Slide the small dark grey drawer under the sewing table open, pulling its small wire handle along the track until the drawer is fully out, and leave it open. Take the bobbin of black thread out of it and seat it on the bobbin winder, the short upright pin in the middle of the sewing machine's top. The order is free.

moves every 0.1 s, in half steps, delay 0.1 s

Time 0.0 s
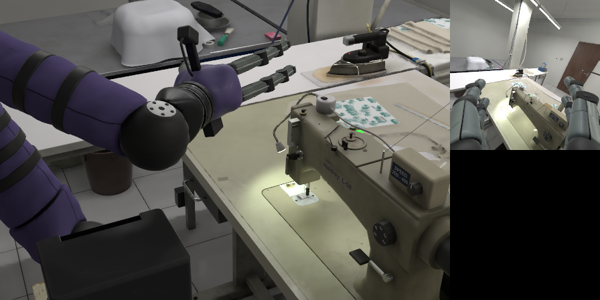C531 R501582447538507592590472466126t518426647i518574647m482574647r482426647e401563419

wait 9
R499502502498498499500
R498512514493490497500t500506500i500494500m500494500r500506500
R496524529485482493500t500512500i500489500m500489500r500511500
R494536541476472491500t500511500i500489500m500489500r500511500
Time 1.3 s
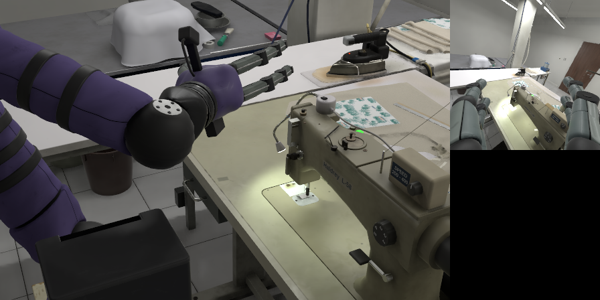C531 R501584450533510594591469471124t518430647i518570647m482570647r482430647e402563418

R491546553468464488500t500509499i500490499m500490499r500510499
R490552561465458486500t500506500i500489500m500489500r500511500
R488554565462454487500t500505500i500489500m500489500r500511500e560478494
R489552563462454487500t500505500i500488500m500488500r500512500e564478501
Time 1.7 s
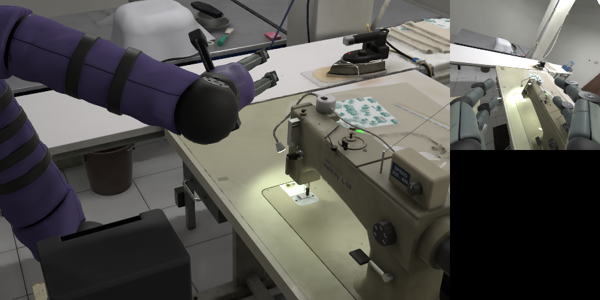C531 R498595462508532595591458506097t518442647i518555647m482555647r482445647e411559414

R489552563462454487500t500507500i500489498m500489498r500511498e561482502
R485554561462454487500t500508500i500489493m500489493r500511493
R484554563462454487500t500508500i500488487m500488487r500512487
R484554563463454485500t500509497i500488486m500488486r500512486
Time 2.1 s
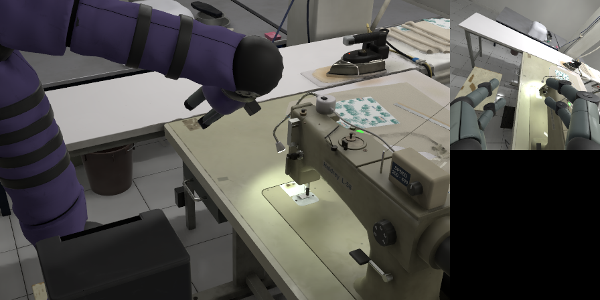C531 R495608475480558579577459549074t518451647i518540642m482540642r482460642e425555414

R484554563464454483500t500509494i500489491m500489491r500511491
R482556562464456483500t500509490i500489496m500489496r500511496
R480558563464456482500t500511487i500491499m500491499r500509499
R477560564465454480500t500511490
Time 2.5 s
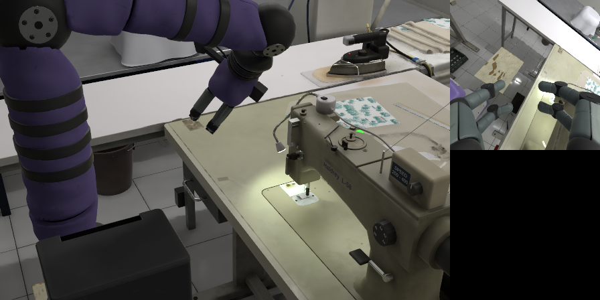C531 R491621488465580549549471582047t518463639i518526631m482526631r482474631e440553417

R477560564466454478500t500508495
R477564564468456474500t500507498
R474566565470456473500t500507500i500499500m500499500r500501500
R472568566473454472500t500504499i500497499m500497499r500503499
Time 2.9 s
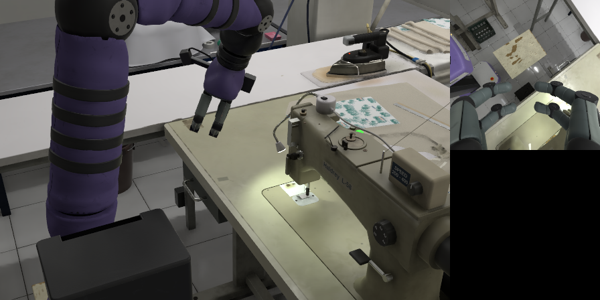C531 R486636502469594514513490599031t518475631i518522631m482522631r482478631e458554426

R472570566474454470500t500506497i500491496m500491496r500509496
R468572565477454469500t500500499i500499500m500499500r500501500e545540593
R466574564479452468500t500500501i500503501m500503501r500497501
R467576562480452467500i500505502m500505502
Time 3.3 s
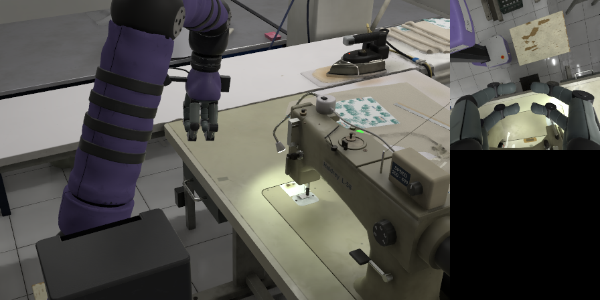C531 R481652516490599487477511597022t518479629i518517629m482517629r482483629e471561444

R465578561483452466500
R465578561485450467500
R464578558486450467500
R465580557487450466500
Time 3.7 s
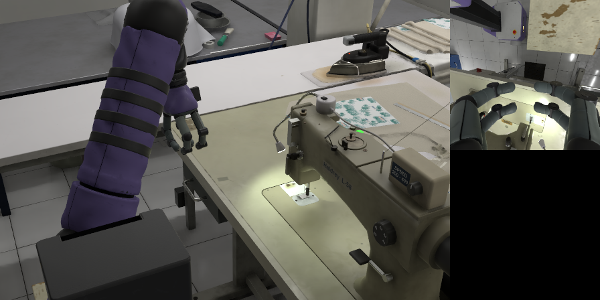C531 R474669530521594475449533579027t518478631i518521630m482521630r482479630e470573468

R466578555490450465500
R467578553490450465500
R467578553490450465500
R471576555490450465500e437576561
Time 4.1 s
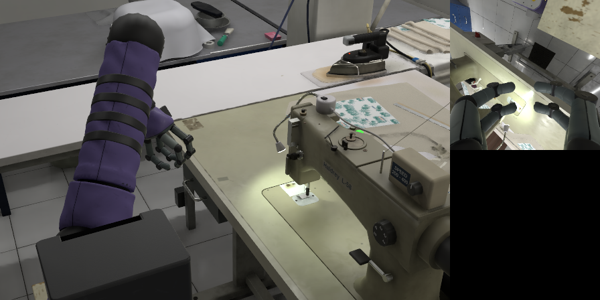C531 R468686543553582480435554553027t518478631i518521630m482521631r482479630e459588487

R473576554492450465500
R476576553493450464500
R474576552493450464500
R478576554493450462500
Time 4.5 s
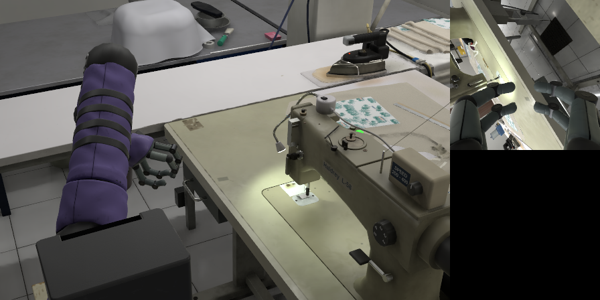C531 R462703556577564499438575523027t518478631i518521631m482521631r482479630e444605499

R483576556496452461500
R485576557496452461500
R487576558499454460500e445610510
R490572555502456461500e456610504
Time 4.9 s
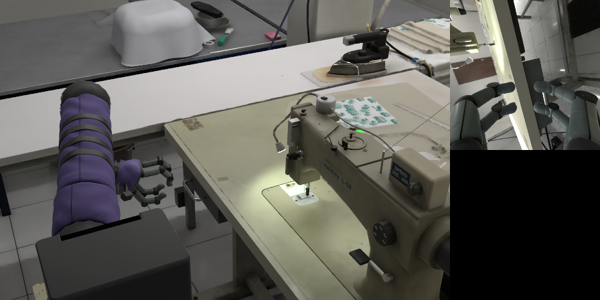C531 R457719569587541527458591500027t518478631i518521631m482521631r482479630e428626505

R495568550502460466500e467604500
R499558541504466471500
R500548533505472476500
R502534525504480482500
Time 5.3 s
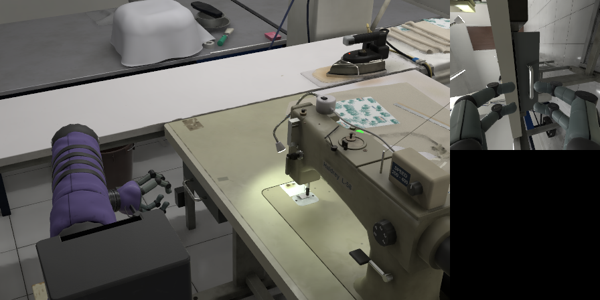C531 R455733580584519551482598493027t518478631i518521631m482521631r482479630e420650505

R505522518503486488500
R505510509501492494500
R505504504
R502500501
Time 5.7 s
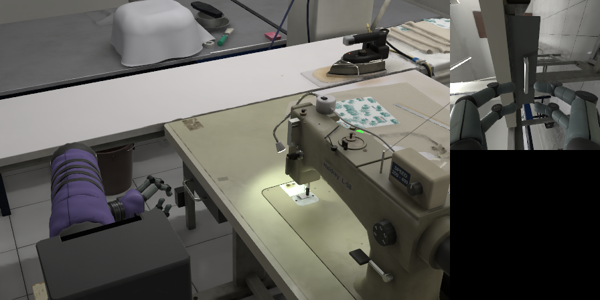C531 R455738584580512559490599493027t518478631i518521631m482521631r482479630e419660503

hold
hold
hold
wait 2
R518504513
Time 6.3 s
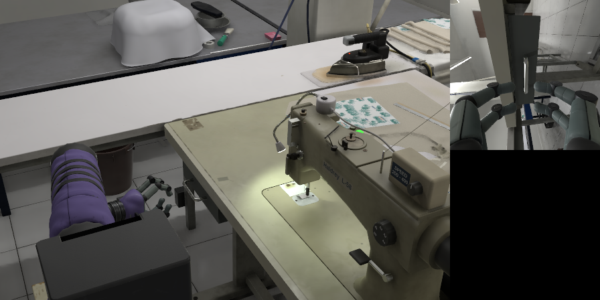C531 R455738584580512559490599493027t518478631i518521631m482521631r482479630e419660503

R538508528501498498500
R549510538
R551510539
R547508537
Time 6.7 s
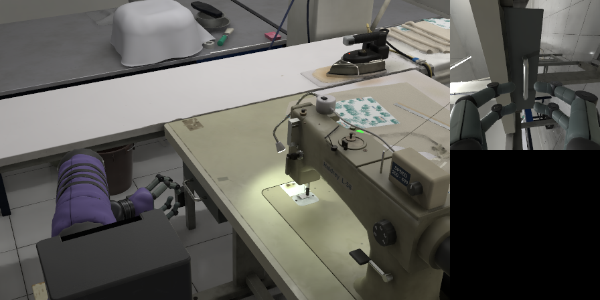C531 R462739589580512559491599493027t518478631i518521631m482521631r482479630e423665503

R540506532
R529504522
R519502515
R510500507
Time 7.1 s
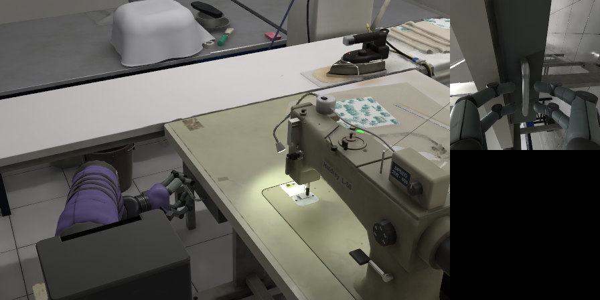C531 R471741596580512559491599493027t518478631i518521631m482521631r482479630e429672503

hold
hold
hold
R500500500t500506500i500495500m500495500r500505500
hold
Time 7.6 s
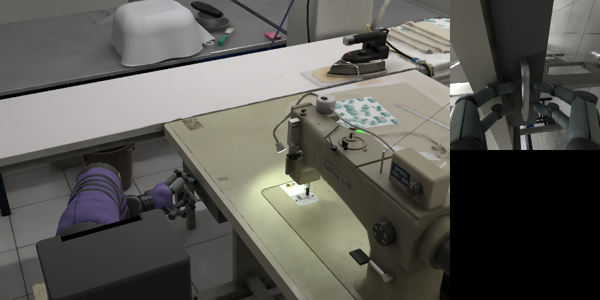C531 R473741596579512560491599493027t518478631i518521631m482521631r482479630e430672503

Rt500505500i500495500m500495500r500505500
Rt500503500i500495500m500495500r500505500
Rt500502500i500495500m500495500r500505500
Rt500503500i500495500m500495500r500505500
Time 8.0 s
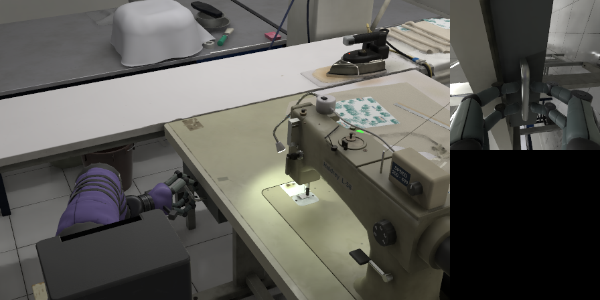C531 R473741597579512560491599493016t518484631i518516631m482516631r482484630e430673503

Rt500503500i500495500m500495500r500505500
Rt500504500i500495500m500495500r500505500
Rt500504500i500495500m500500499r500499500
Rt500504500i500495500r500499500
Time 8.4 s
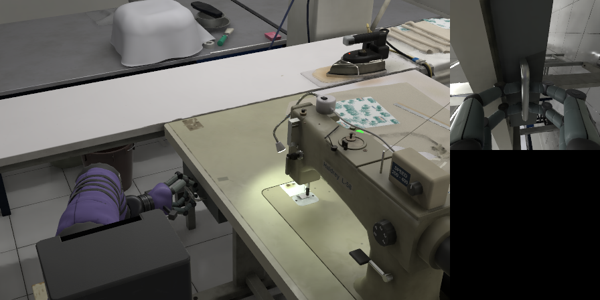C531 R473741596579512560491599493005t518488631i518510631m482511631r482489631e430673503

Rt500504500i500498500m500501499
Rt500505500i500500499
R495498497t500501499i500496498m500497499r500504498
R485498493t500505495i500488493m500489494r500512493
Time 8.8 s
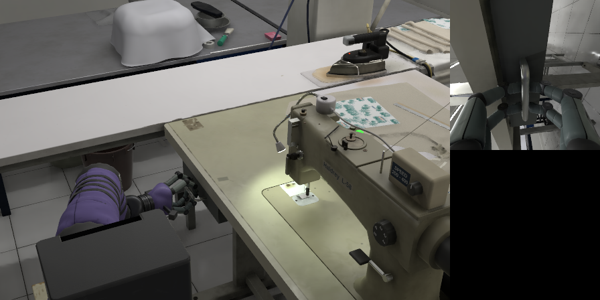C531 R473741597579512560491599493000t518493631i518507631m482512631r482488631e430673503

R473500487t500510491i500480486m500481488r500520487
R462498482t500513489i500477481m500477483r500523483
R452498476i500478482m500478485
R441498471r500521485
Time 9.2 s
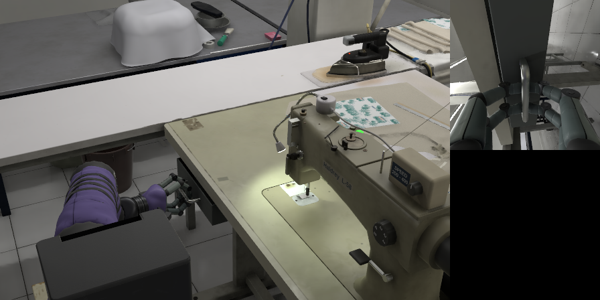C531 R469741595579512560491599493000t518495629i518505630m482510629r482490629e426671503

R432498466
R426498464
R425498461
R425498461
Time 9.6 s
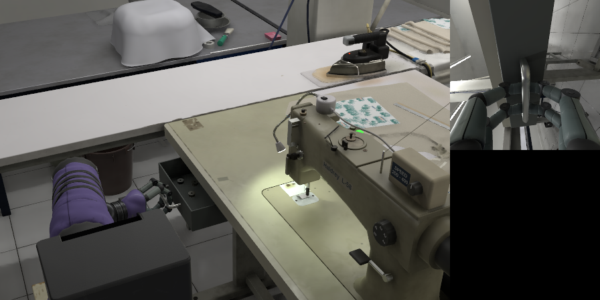C531 R453741588579512560491599493000t518495629i518505630m482510629r482491629e417668501

R424498463
R426498464
R430498466
R435498468
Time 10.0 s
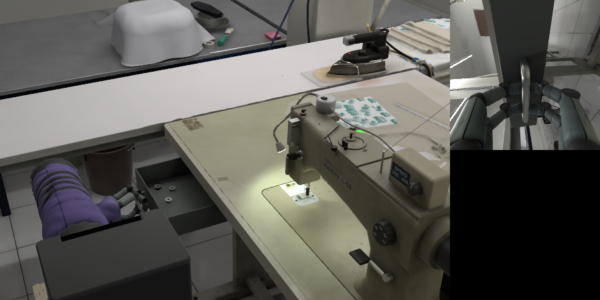C531 R437741580579512560491599493000t518495629i518505630m482510629r482491629e408666498

R443498472
R450498475
R457498478
R464498482
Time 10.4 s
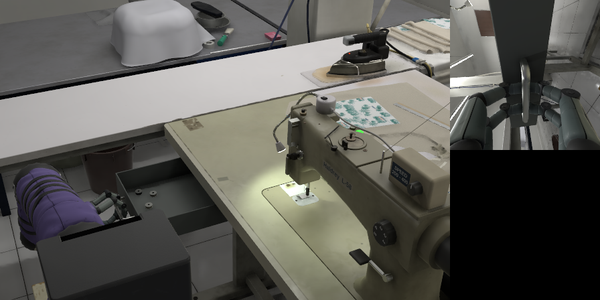C531 R426741575579512560491599493000t518495629i518505630m482510629r482491629e401667494

R472498485
R479498488t500510492i500481485m500480487r500519487
R487498494t500506495i500487490m500485492r500514492
R489498495t500511491i500480484m500479486r500520486
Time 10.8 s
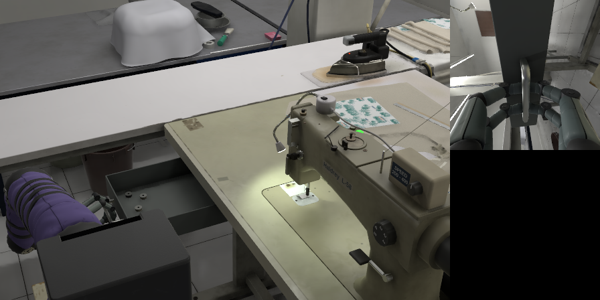C531 R419741572580511559491599493000t518495629i518505630m482510629r482491629e397668492

Rt500512490i500479482m500478484r500521484
hold
Ri500479483
R489498495t500507496i500488492m500488493r500512493
R487498494t500500501i500499500m500499500r500501500
R483498490t500499500i500501500m500501500r500499500
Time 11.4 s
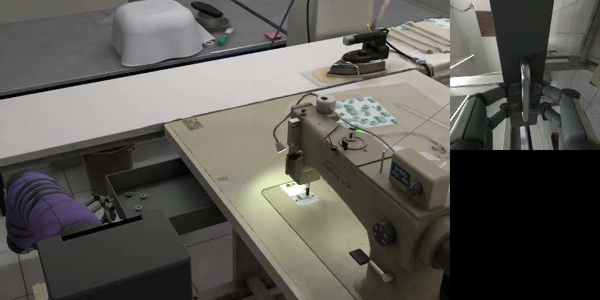C531 R418741572580511559491599493000t518494629i518504630m482510630r482491630e397668492

R474496484t500498499i500501499r500499499
R463496474499500502500i500501498m500500499r500499499
R453492463t500499498i500498496m500502500r500498500
R457480458499504511500t500492500i500507496m500508500r500492500
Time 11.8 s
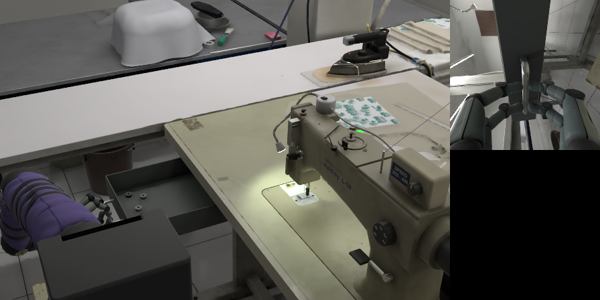C531 R414740569579512560491599493004t518491630i518511633m482512630r482489630e395667490

R466464458498506528500t500486502i500515499m500513500r500487500
R482448463497510545500t500483501i500519500m500517500r500483500e511362525
R503440475497514554500t500483503i500519505m500518507r500481506e541346530
R519440482497514558500t500485508i500516510m500517513r500481513e565348530
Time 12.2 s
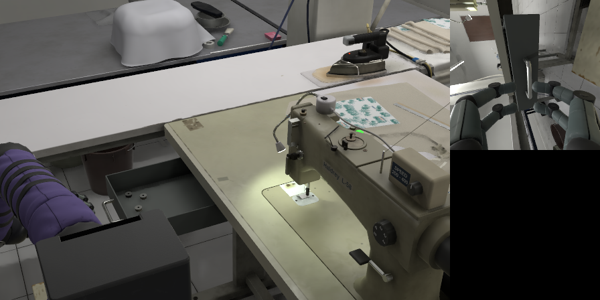C531 R406735561578523558477597493022t518481631i518519630m482521630r482480630e392648492

R526442486497514560500t500482515i500517515m500515513r500482515
R535450492497514560500t500483512i500519511m500516509r500482510
R546462497497514560500t500483506i500519506m500519504r500483504
R556474503495514559500t500483502i500518502m500520502r500483501
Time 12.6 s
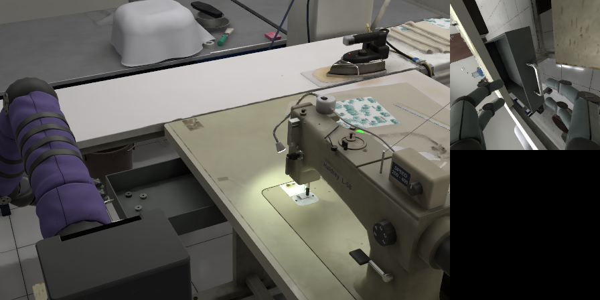C531 R410722557563559550433574498074t518455645i518545645m482545645r482453646e408617496

R568484509495514559500t500486500i500513500
R577496514495512559500t500491500m500506500
R582508518497512556500i500503500e628464499
R578512518497510549500e617482499
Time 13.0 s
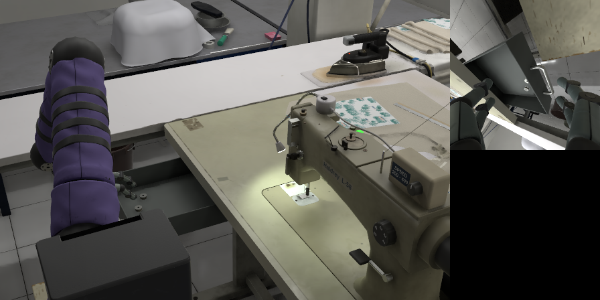C531 R421719557540580544410543504108t518438647i518562647m482564647r482437647e433600495

R568512516497508540500e598492497
R554508512497506531500e577498496
R540508509498504523500e556502497
R524504505500504515500e537504497
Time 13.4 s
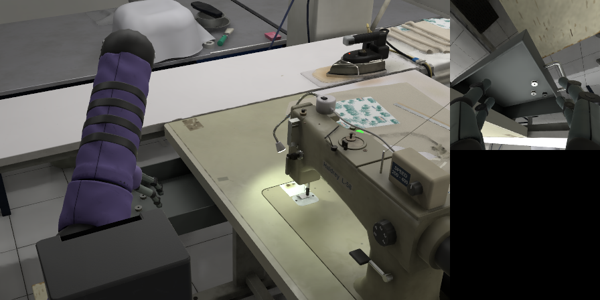C531 R438722561512591541401508511112t518436647i518564647m482564647r482436647e455597494

R510502502
hold
hold
hold
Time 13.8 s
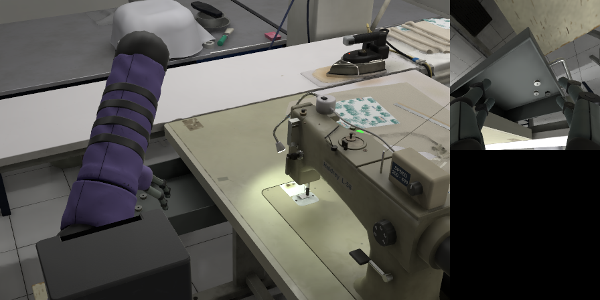C531 R441723561506591541401501513112t518436647i518564647m482564647r482436647e460598493

R500500520500504500500
R500500544502508501500
R499502564502512501500
R499502574502514501500
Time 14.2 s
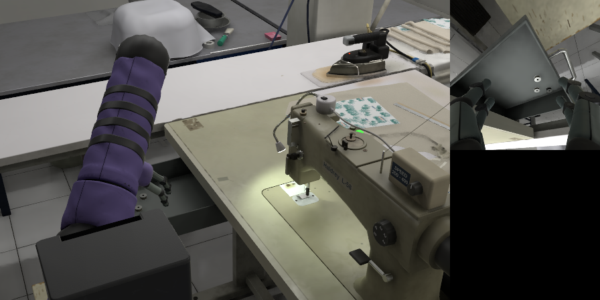C531 R441723566507591541401500516112t518436647i518564647m482564647r482436647e459600495

R496502580502516501500
R497504582502516501500
R498508581502514501500
R500516572502512501500
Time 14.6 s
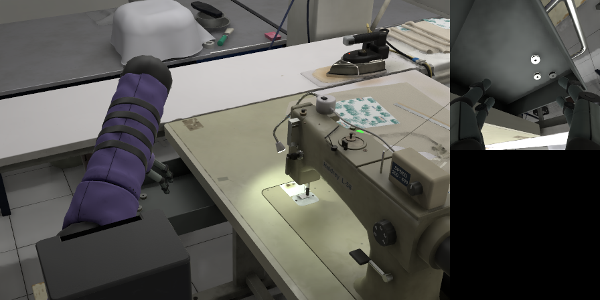C531 R441724585512591540404500528112t518436647i518564647m482564647r482436647e459612501

R501528551502510501500
R499538530
R500536513
R502528505
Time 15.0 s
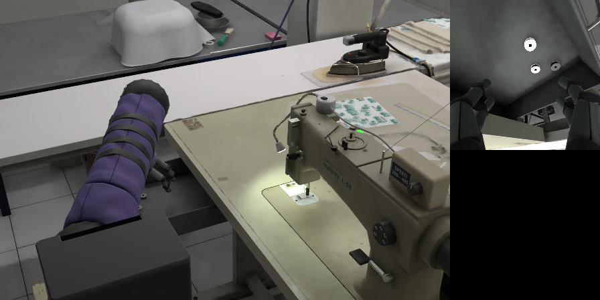C531 R441730595513591540406499534112t518436647i518564647m482564647r482436647e457626505

R501514503e504514502
hold
hold
hold
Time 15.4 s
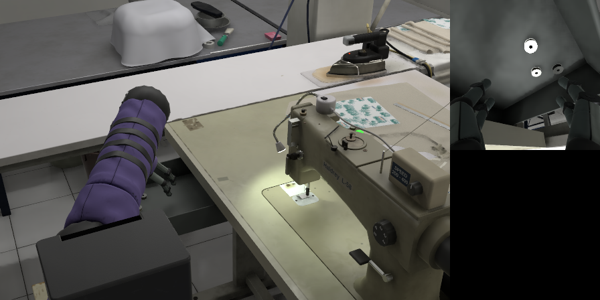C531 R441734596513591540406499534112t518436647i518564647m482564647r482436647e457630506

R502514505500502500500
R504526511
R503530508
R500524504501500498500
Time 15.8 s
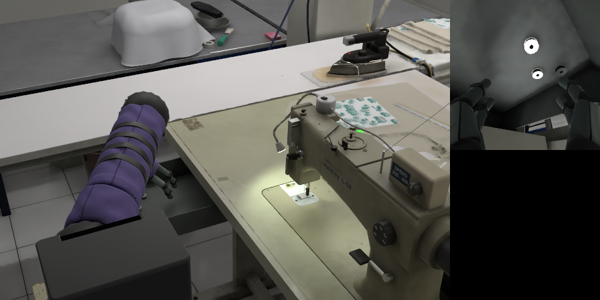C531 R442737597514591540406499535112t518436647i518564647m482564647r482436647e456633507

R499520502
R499512502500500500500
R502506501
hold
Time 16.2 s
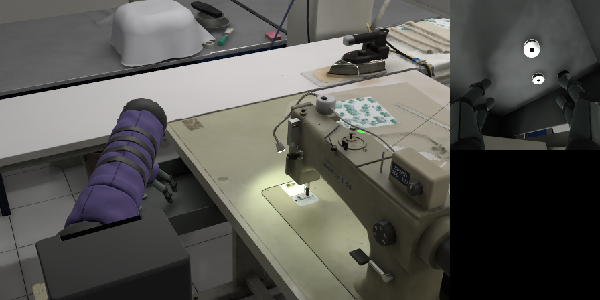C531 R442741598514590540406499535113t518436647i518564647m482564647r482436647e455637507

hold
hold
R508504488
R517504477
R528504467i500497501
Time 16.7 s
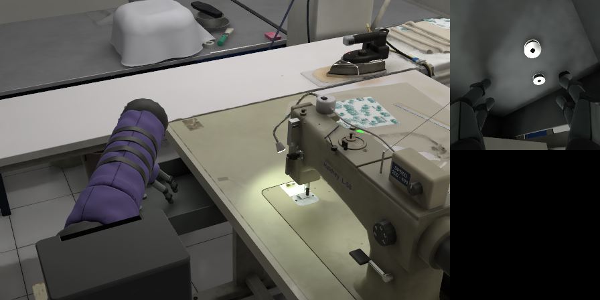C531 R442741597514591540406499535114t518436647i518566646m482564647r482436647e456637507

R539502463
R549502465i500495501
R554502474e535480492
R548502482i500494501
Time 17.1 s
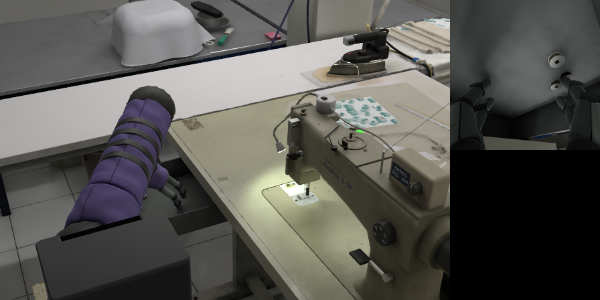C531 R450741590514590540406499535115t518436647i518567646m482564647r482436647e460629505

R537500491
R521492497
R507486499i500495502
R500488500i500498501
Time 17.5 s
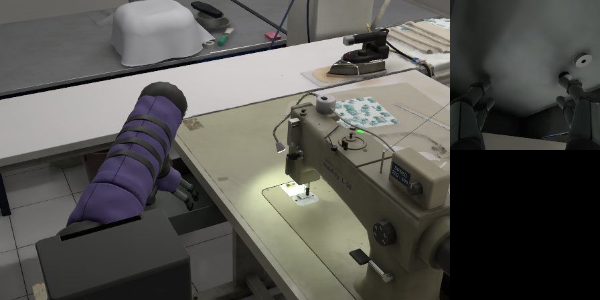C531 R458741587514591540406499535111t518436647i518563646m482564647r482436647e466627504

Ri500502500
hold
Ri500503499
R498496499t500503500i500499500m500498500r500502500
R491484500500498500500t500508500i500493500m500492500r500508500
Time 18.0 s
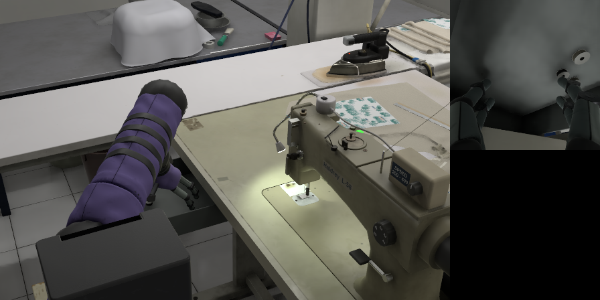C531 R458739587514591540406499535111t518436647i518563647m482564647r482436647e466626504

R478474501501496498500t500512500i500489500m500489500r500512500
R453480502503494499500i500489500m500489500r500512500
R435492503503492499500t500506500i500489500m500489500r500512500
R435500503503490497500t500504500i500489498m500489498r500512497
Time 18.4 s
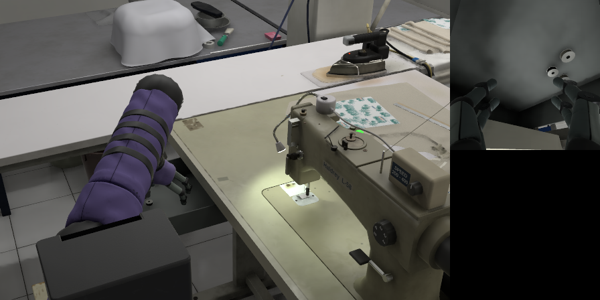C531 R452736587514590541405500532091t518447647i518554647m482554647r482447647e463623503

R446502504503492497500t500505500i500489494m500489494r500512492
R464508506t500506500i500488488m500488488r500513486
R485514509500498500500t500508496i500489486m500489486r500508489
R497512505t500509492i500496493m500496493
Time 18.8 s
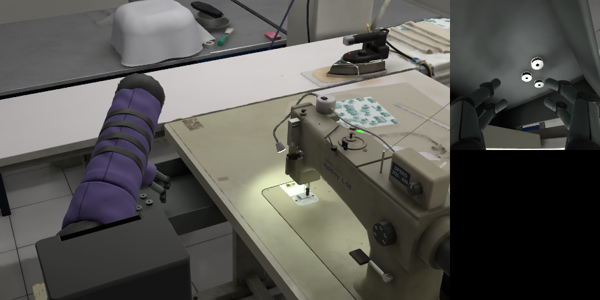C531 R440736589513589543404501527069t518453647i518538641m482539641r482464639e455623505

Rt500509489i500497495m500497495r500501496e506508501
R499500502i500499498
Rt500503495
Rt500502496
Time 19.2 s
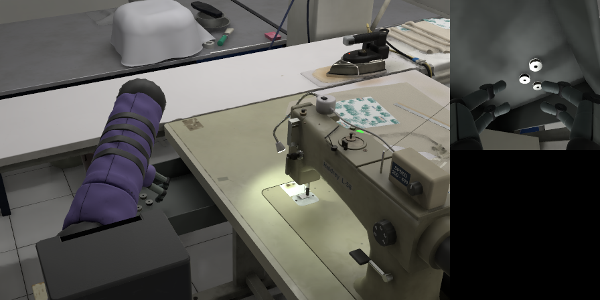C531 R440738589512589543404501526053t518464637i518532632m482532632r482468631e455626505

Rt500503496
R502500501t500503501i500495499m500494499r500506499
R504510511502500501500t500503498i500496500m500495500r500505500
R507520519t500504498i500495500m500495500r500505500
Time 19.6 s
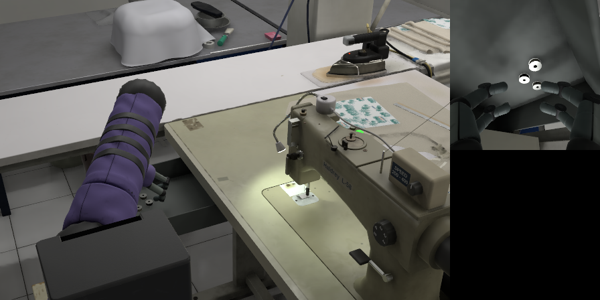C531 R440738590512589543404501526047t518467632i518531631m482530630r482469630e455626505

R506526520i500497500r500503500
R505522518t500503499r500502500
R504522511t500503499i500496499m500496499r500503499
R502520505t500508497i500488495m500489495r500511496
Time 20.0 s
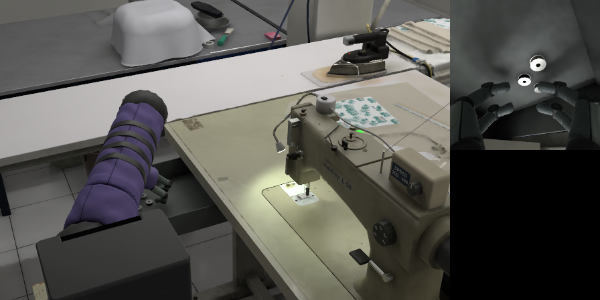C531 R441743594512589544404500526039t518471630i518526631m482526630r482474630e456633507

R500514504t500501500i500499500m500499500r500501500
R501510503t500500502i500503502m500503502r500497502
Rt500498502i500506503m500506503
Rr500497501
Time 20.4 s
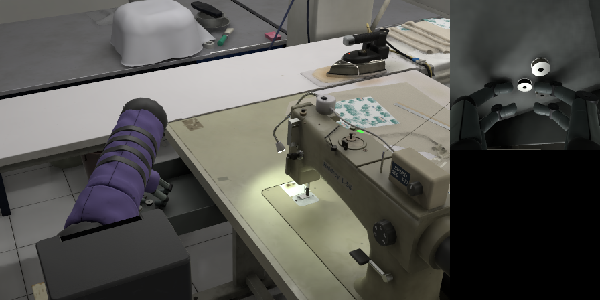C531 R442746595512589544404500526030t518476629i518521629m482522630r482478629e455637507

R500504500i500504501
hold
Rt500503501i500499501m500497500r500503500
Rt500509501i500492501m500491500r500508500
Rt500512501i500489501m500488500r500512500
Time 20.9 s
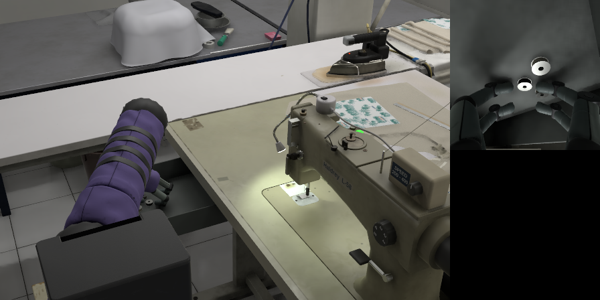C531 R442746595512589544404500526030t518477630i518523630m482524631r482476631e455637507

Rt500499500i500499500m500499499r500501499
Rt500499499i500497499m500497498r500504498
Rt500502497i500494496m500494496r500506496
Rt500505498i500491496m500491496r500509496
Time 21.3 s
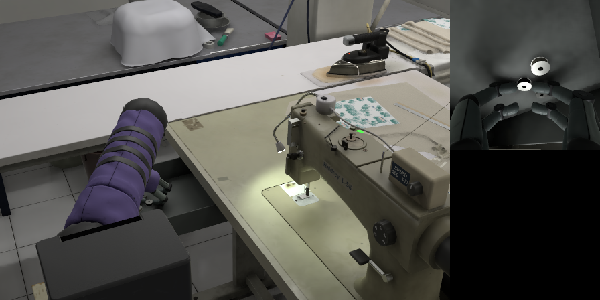C531 R442746595512589544404500526019t518482629i518517629m482517629r482483629e455637507

R499494497t500506498i500491497m500492497r500508497
R499484497t500505499i500493498r500504499
R499470497i500494498m500499500r500501501
R500460496502500501500t500502499i500497499m500504502r500496502
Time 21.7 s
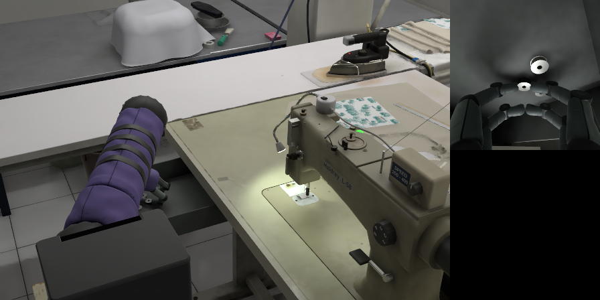C531 R442745595512589544404500526016t518484629i518515629m482508626r482491626e455636507

R499458493t500502499r500496502
R499462493
R500478496
hold
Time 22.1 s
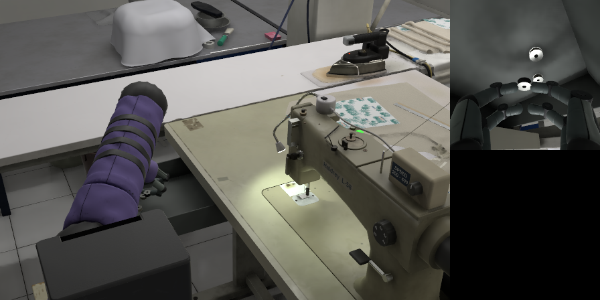C531 R441736593512589545404499526017t518483630i518516630m482512628r482488628e456627506

hold
hold
R497476488e507476494
R494452475e510448487
R493426464
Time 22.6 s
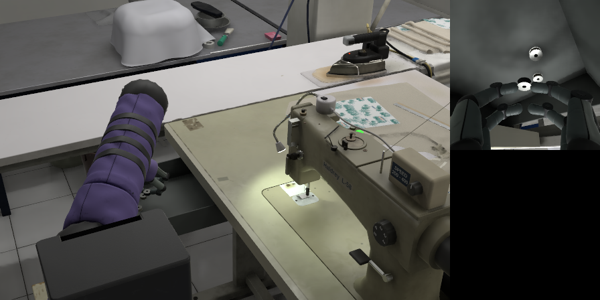C531 R441734592512589545404500526017t518483630i518516630m482512628r482488628e457625505

R494414455
R505404450498502499500
R524400447498506499500t500503499i500495498m500499500r500501500
R547404447498508499500t500504498i500494497m500498499r500502499
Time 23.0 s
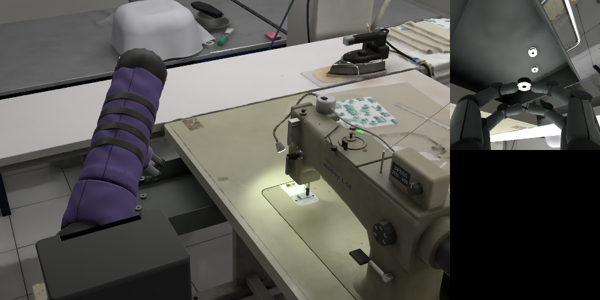C531 R440716583512588545404500527017t518483630i518516630m482512628r482488628e458605498

R564412448500510500500t500505498i500493497m500497499r500503499e541420440
R575422451499512502500i500492496m500496498r500503498
R583426454497514501500t500506497i500491496m500496498r500504498
R588428457498514499500
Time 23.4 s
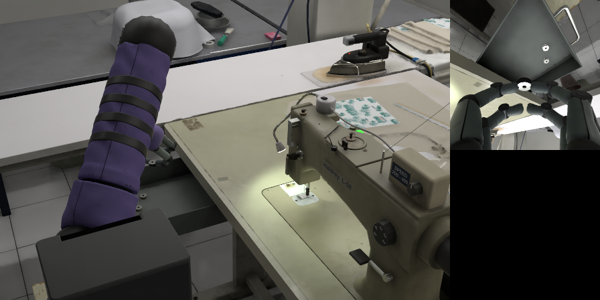C531 R453697572515588544406499534016t518484630i518516630m482509627r482490627e465587485

R590432458500514500500t500508497i500489495m500496499r500504499
R593436459500516500500m500497500
R593438461498516499500t500507498i500490497m500499501r500501501
R593438461497514501500t500506498i500491497m500500501r500500501
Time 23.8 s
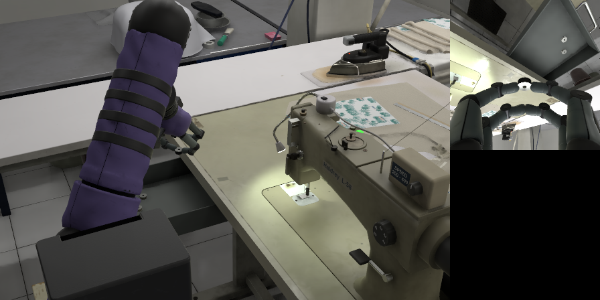C531 R472682562520588542410500544015t518485630i518516630m482506626r482493626e472576470

R593438459499514502500t500503499i500494498m500503502r500497502e535474437
R595438460500514500500e530476439
R595438460498514499500m500503501e521478444
R594438462500514500500e518480447
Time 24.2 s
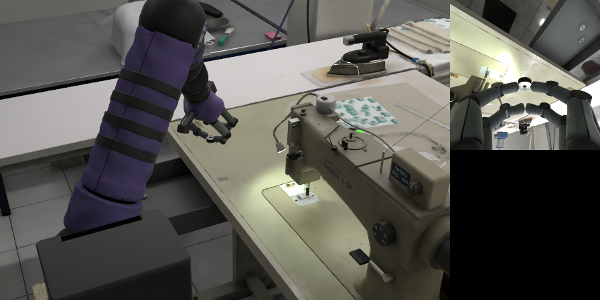C531 R493668552524589539415499553016t518484631i518516631m482508628r482491628e478569456

R595438460500516500500e516484450
R593438459500516500500e515486454
R593440461500514500500e513490458
R595442460500514500500e514494465
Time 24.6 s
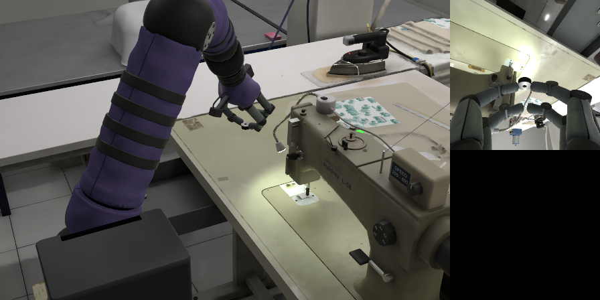C531 R513655543528589536422499563016t518484631i518516631m482510629r482490629e482565445

R597444461498514499500e516498470
R601448463498512499500e522502475
R603456463500512500500e527508479
R601470467501510498500e533514485
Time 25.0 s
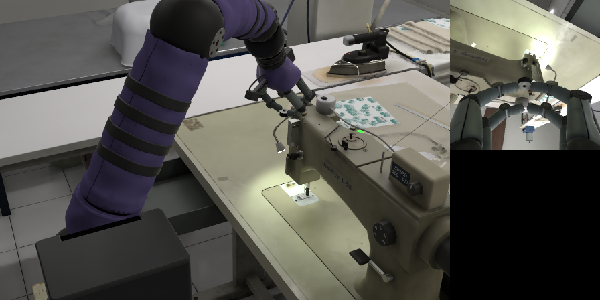C531 R534642533532589533429500570016t518484631i518516631m482510629r482490629e485565438

R597484470501506498500
R588496476500504500500
R577508480
R563514487
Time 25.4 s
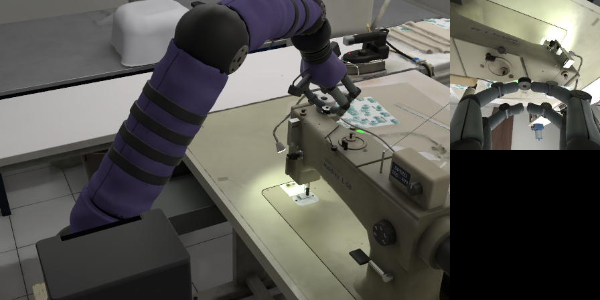C531 R555638526534589531432499574016t518484631i518516631m482510629r482490629e494569435

R552516488
R529520494
R512524497
R502520501
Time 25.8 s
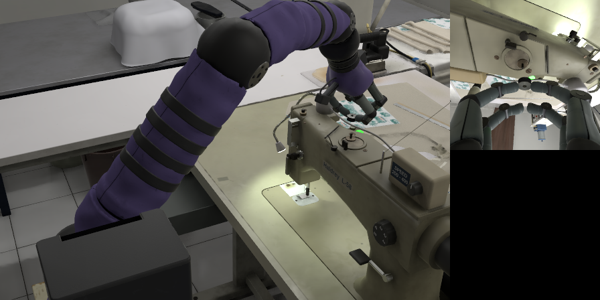C531 R566641523534589531433499574016t518484631i518516631m482510629r482490629e500573435

R500514500
R498508499
R500504500
R500502500
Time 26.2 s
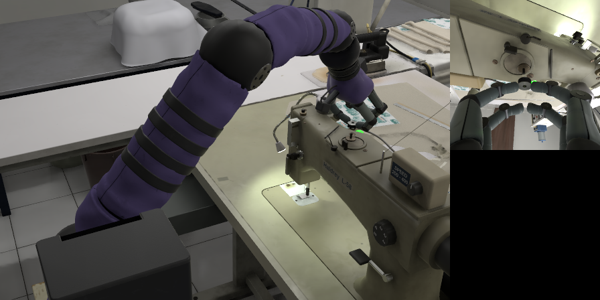C531 R567645523534589531433500574016t518484631i518516631m482510629r482490629e500574435

hold
hold
hold
R499504497
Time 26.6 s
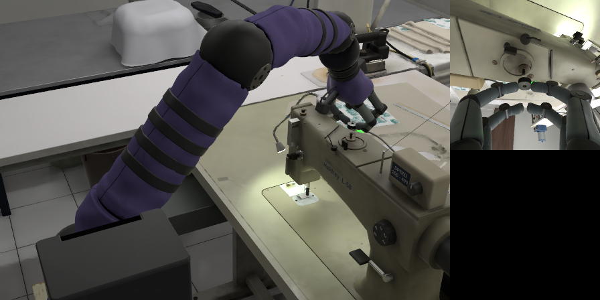C531 R567646523534589531433500574016t518484631i518516631m482510629r482490629e500574436

R497508497
R499510497
R501510498
R501512498
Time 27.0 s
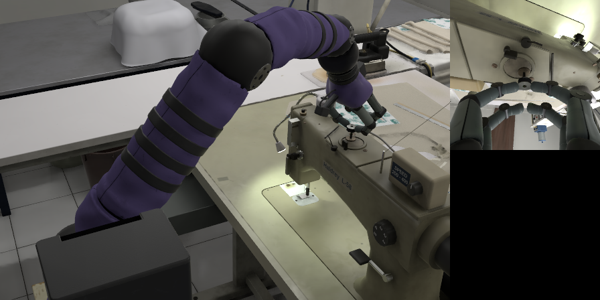C531 R566647523534589531433500574016t518484631i518516631m482510629r482490629e500574435

R500510500
R500510500
R500508500
hold
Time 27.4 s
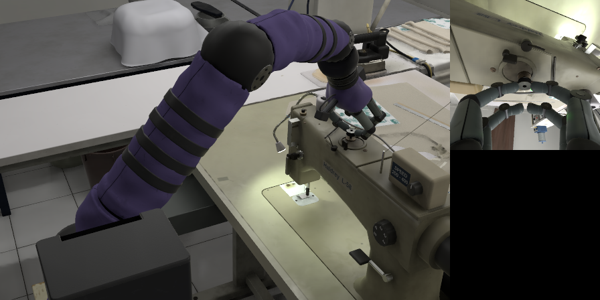C531 R567650523534589531433500574016t518484631i518516631m482510629r482490629e501574436

R500500500
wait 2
R500506500
R498510499
R500510500
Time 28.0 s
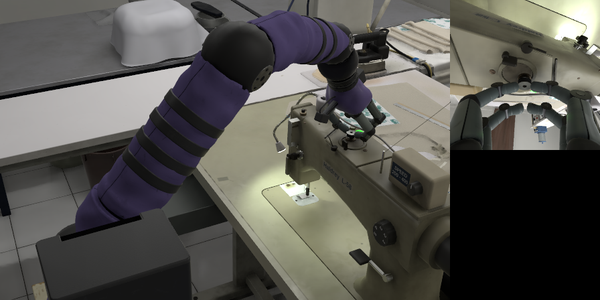C531 R566651523534589531433500574016t518484631i518516631m482510629r482490629e501574436

R500508500
hold
Rt500504498i500493497m500499500
Rt500505498i500492496m500498499r500501499
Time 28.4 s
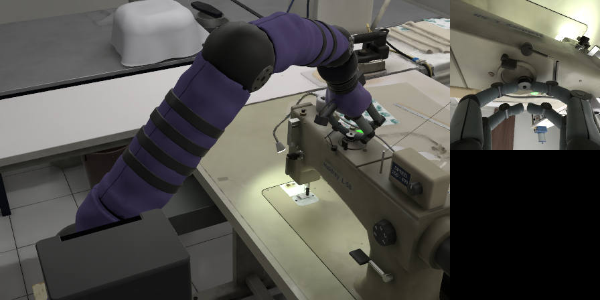C531 R567652523534589531433500574016t518484630i518516631m482509628r482490628e501575436

Rt500506497i500491495m500497498r500502498
Rt500505498i500492497m500498499r500502499
R498504499500498500500t500502499i500497499m500501500r500500501
Rt500499500i500501500m500502501r500498501
R500504500500498500500t500498500i500502500m500503501r500497501
R500500500t500498500i500502500m500504501r500496500
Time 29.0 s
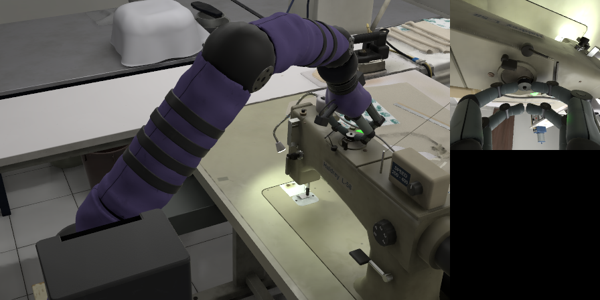C531 R566652523534589532432500573018t518483631i518517631m482509628r482491628e501575436

R500484500t500498500i500502500m500504501r500496500
R497468497t500495500i500505500m500508501r500492501
R491452491t500490500i500510500m500514501r500487501
R483440484t500490501i500510500m500515501r500486502
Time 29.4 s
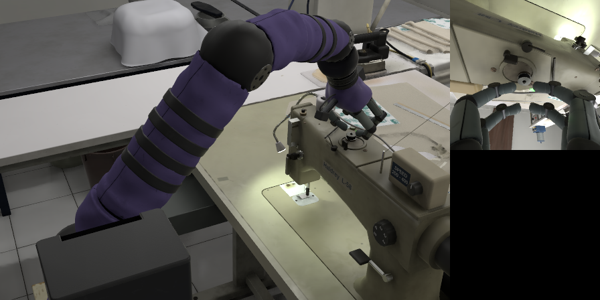C531 R566649523534589532432500573023t518480631i518519631m482514629r482486629e501574435

R480438477m500511501
R478444477r500494501
R482458483e481484480
R486470487t500501499
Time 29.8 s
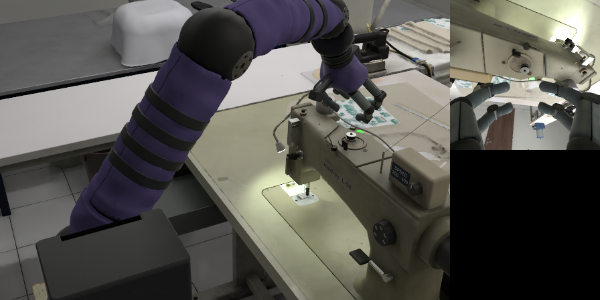C531 R562637518534588532432500573043t518470631i518529631m482528630r482473630e494568431

R494484493t500501499
R498492499
R500498500
hold
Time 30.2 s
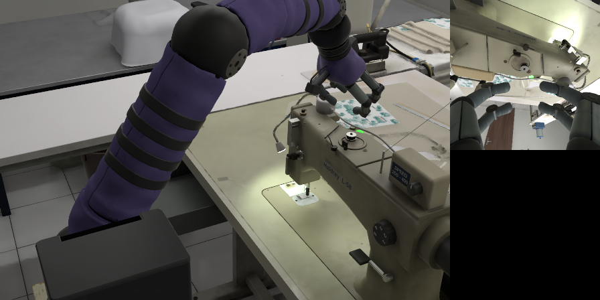C531 R560632517534589532432500573042t518471630i518529631m482529630r482471631e492567429

hold
hold
hold
hold
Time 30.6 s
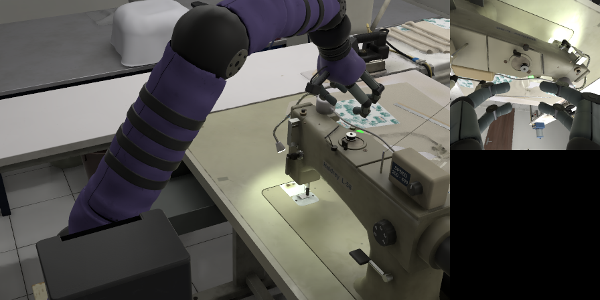C531 R560632517534589532432500573042t518471630i518529631m482529630r482471631e492567429

hold
hold
hold
hold
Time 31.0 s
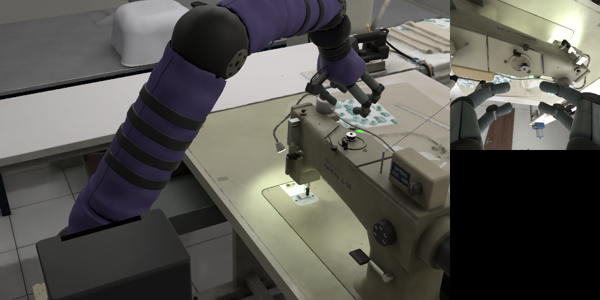C531 R560632517534589532432500573042t518471630i518529631m482529630r482471631e492567429

done
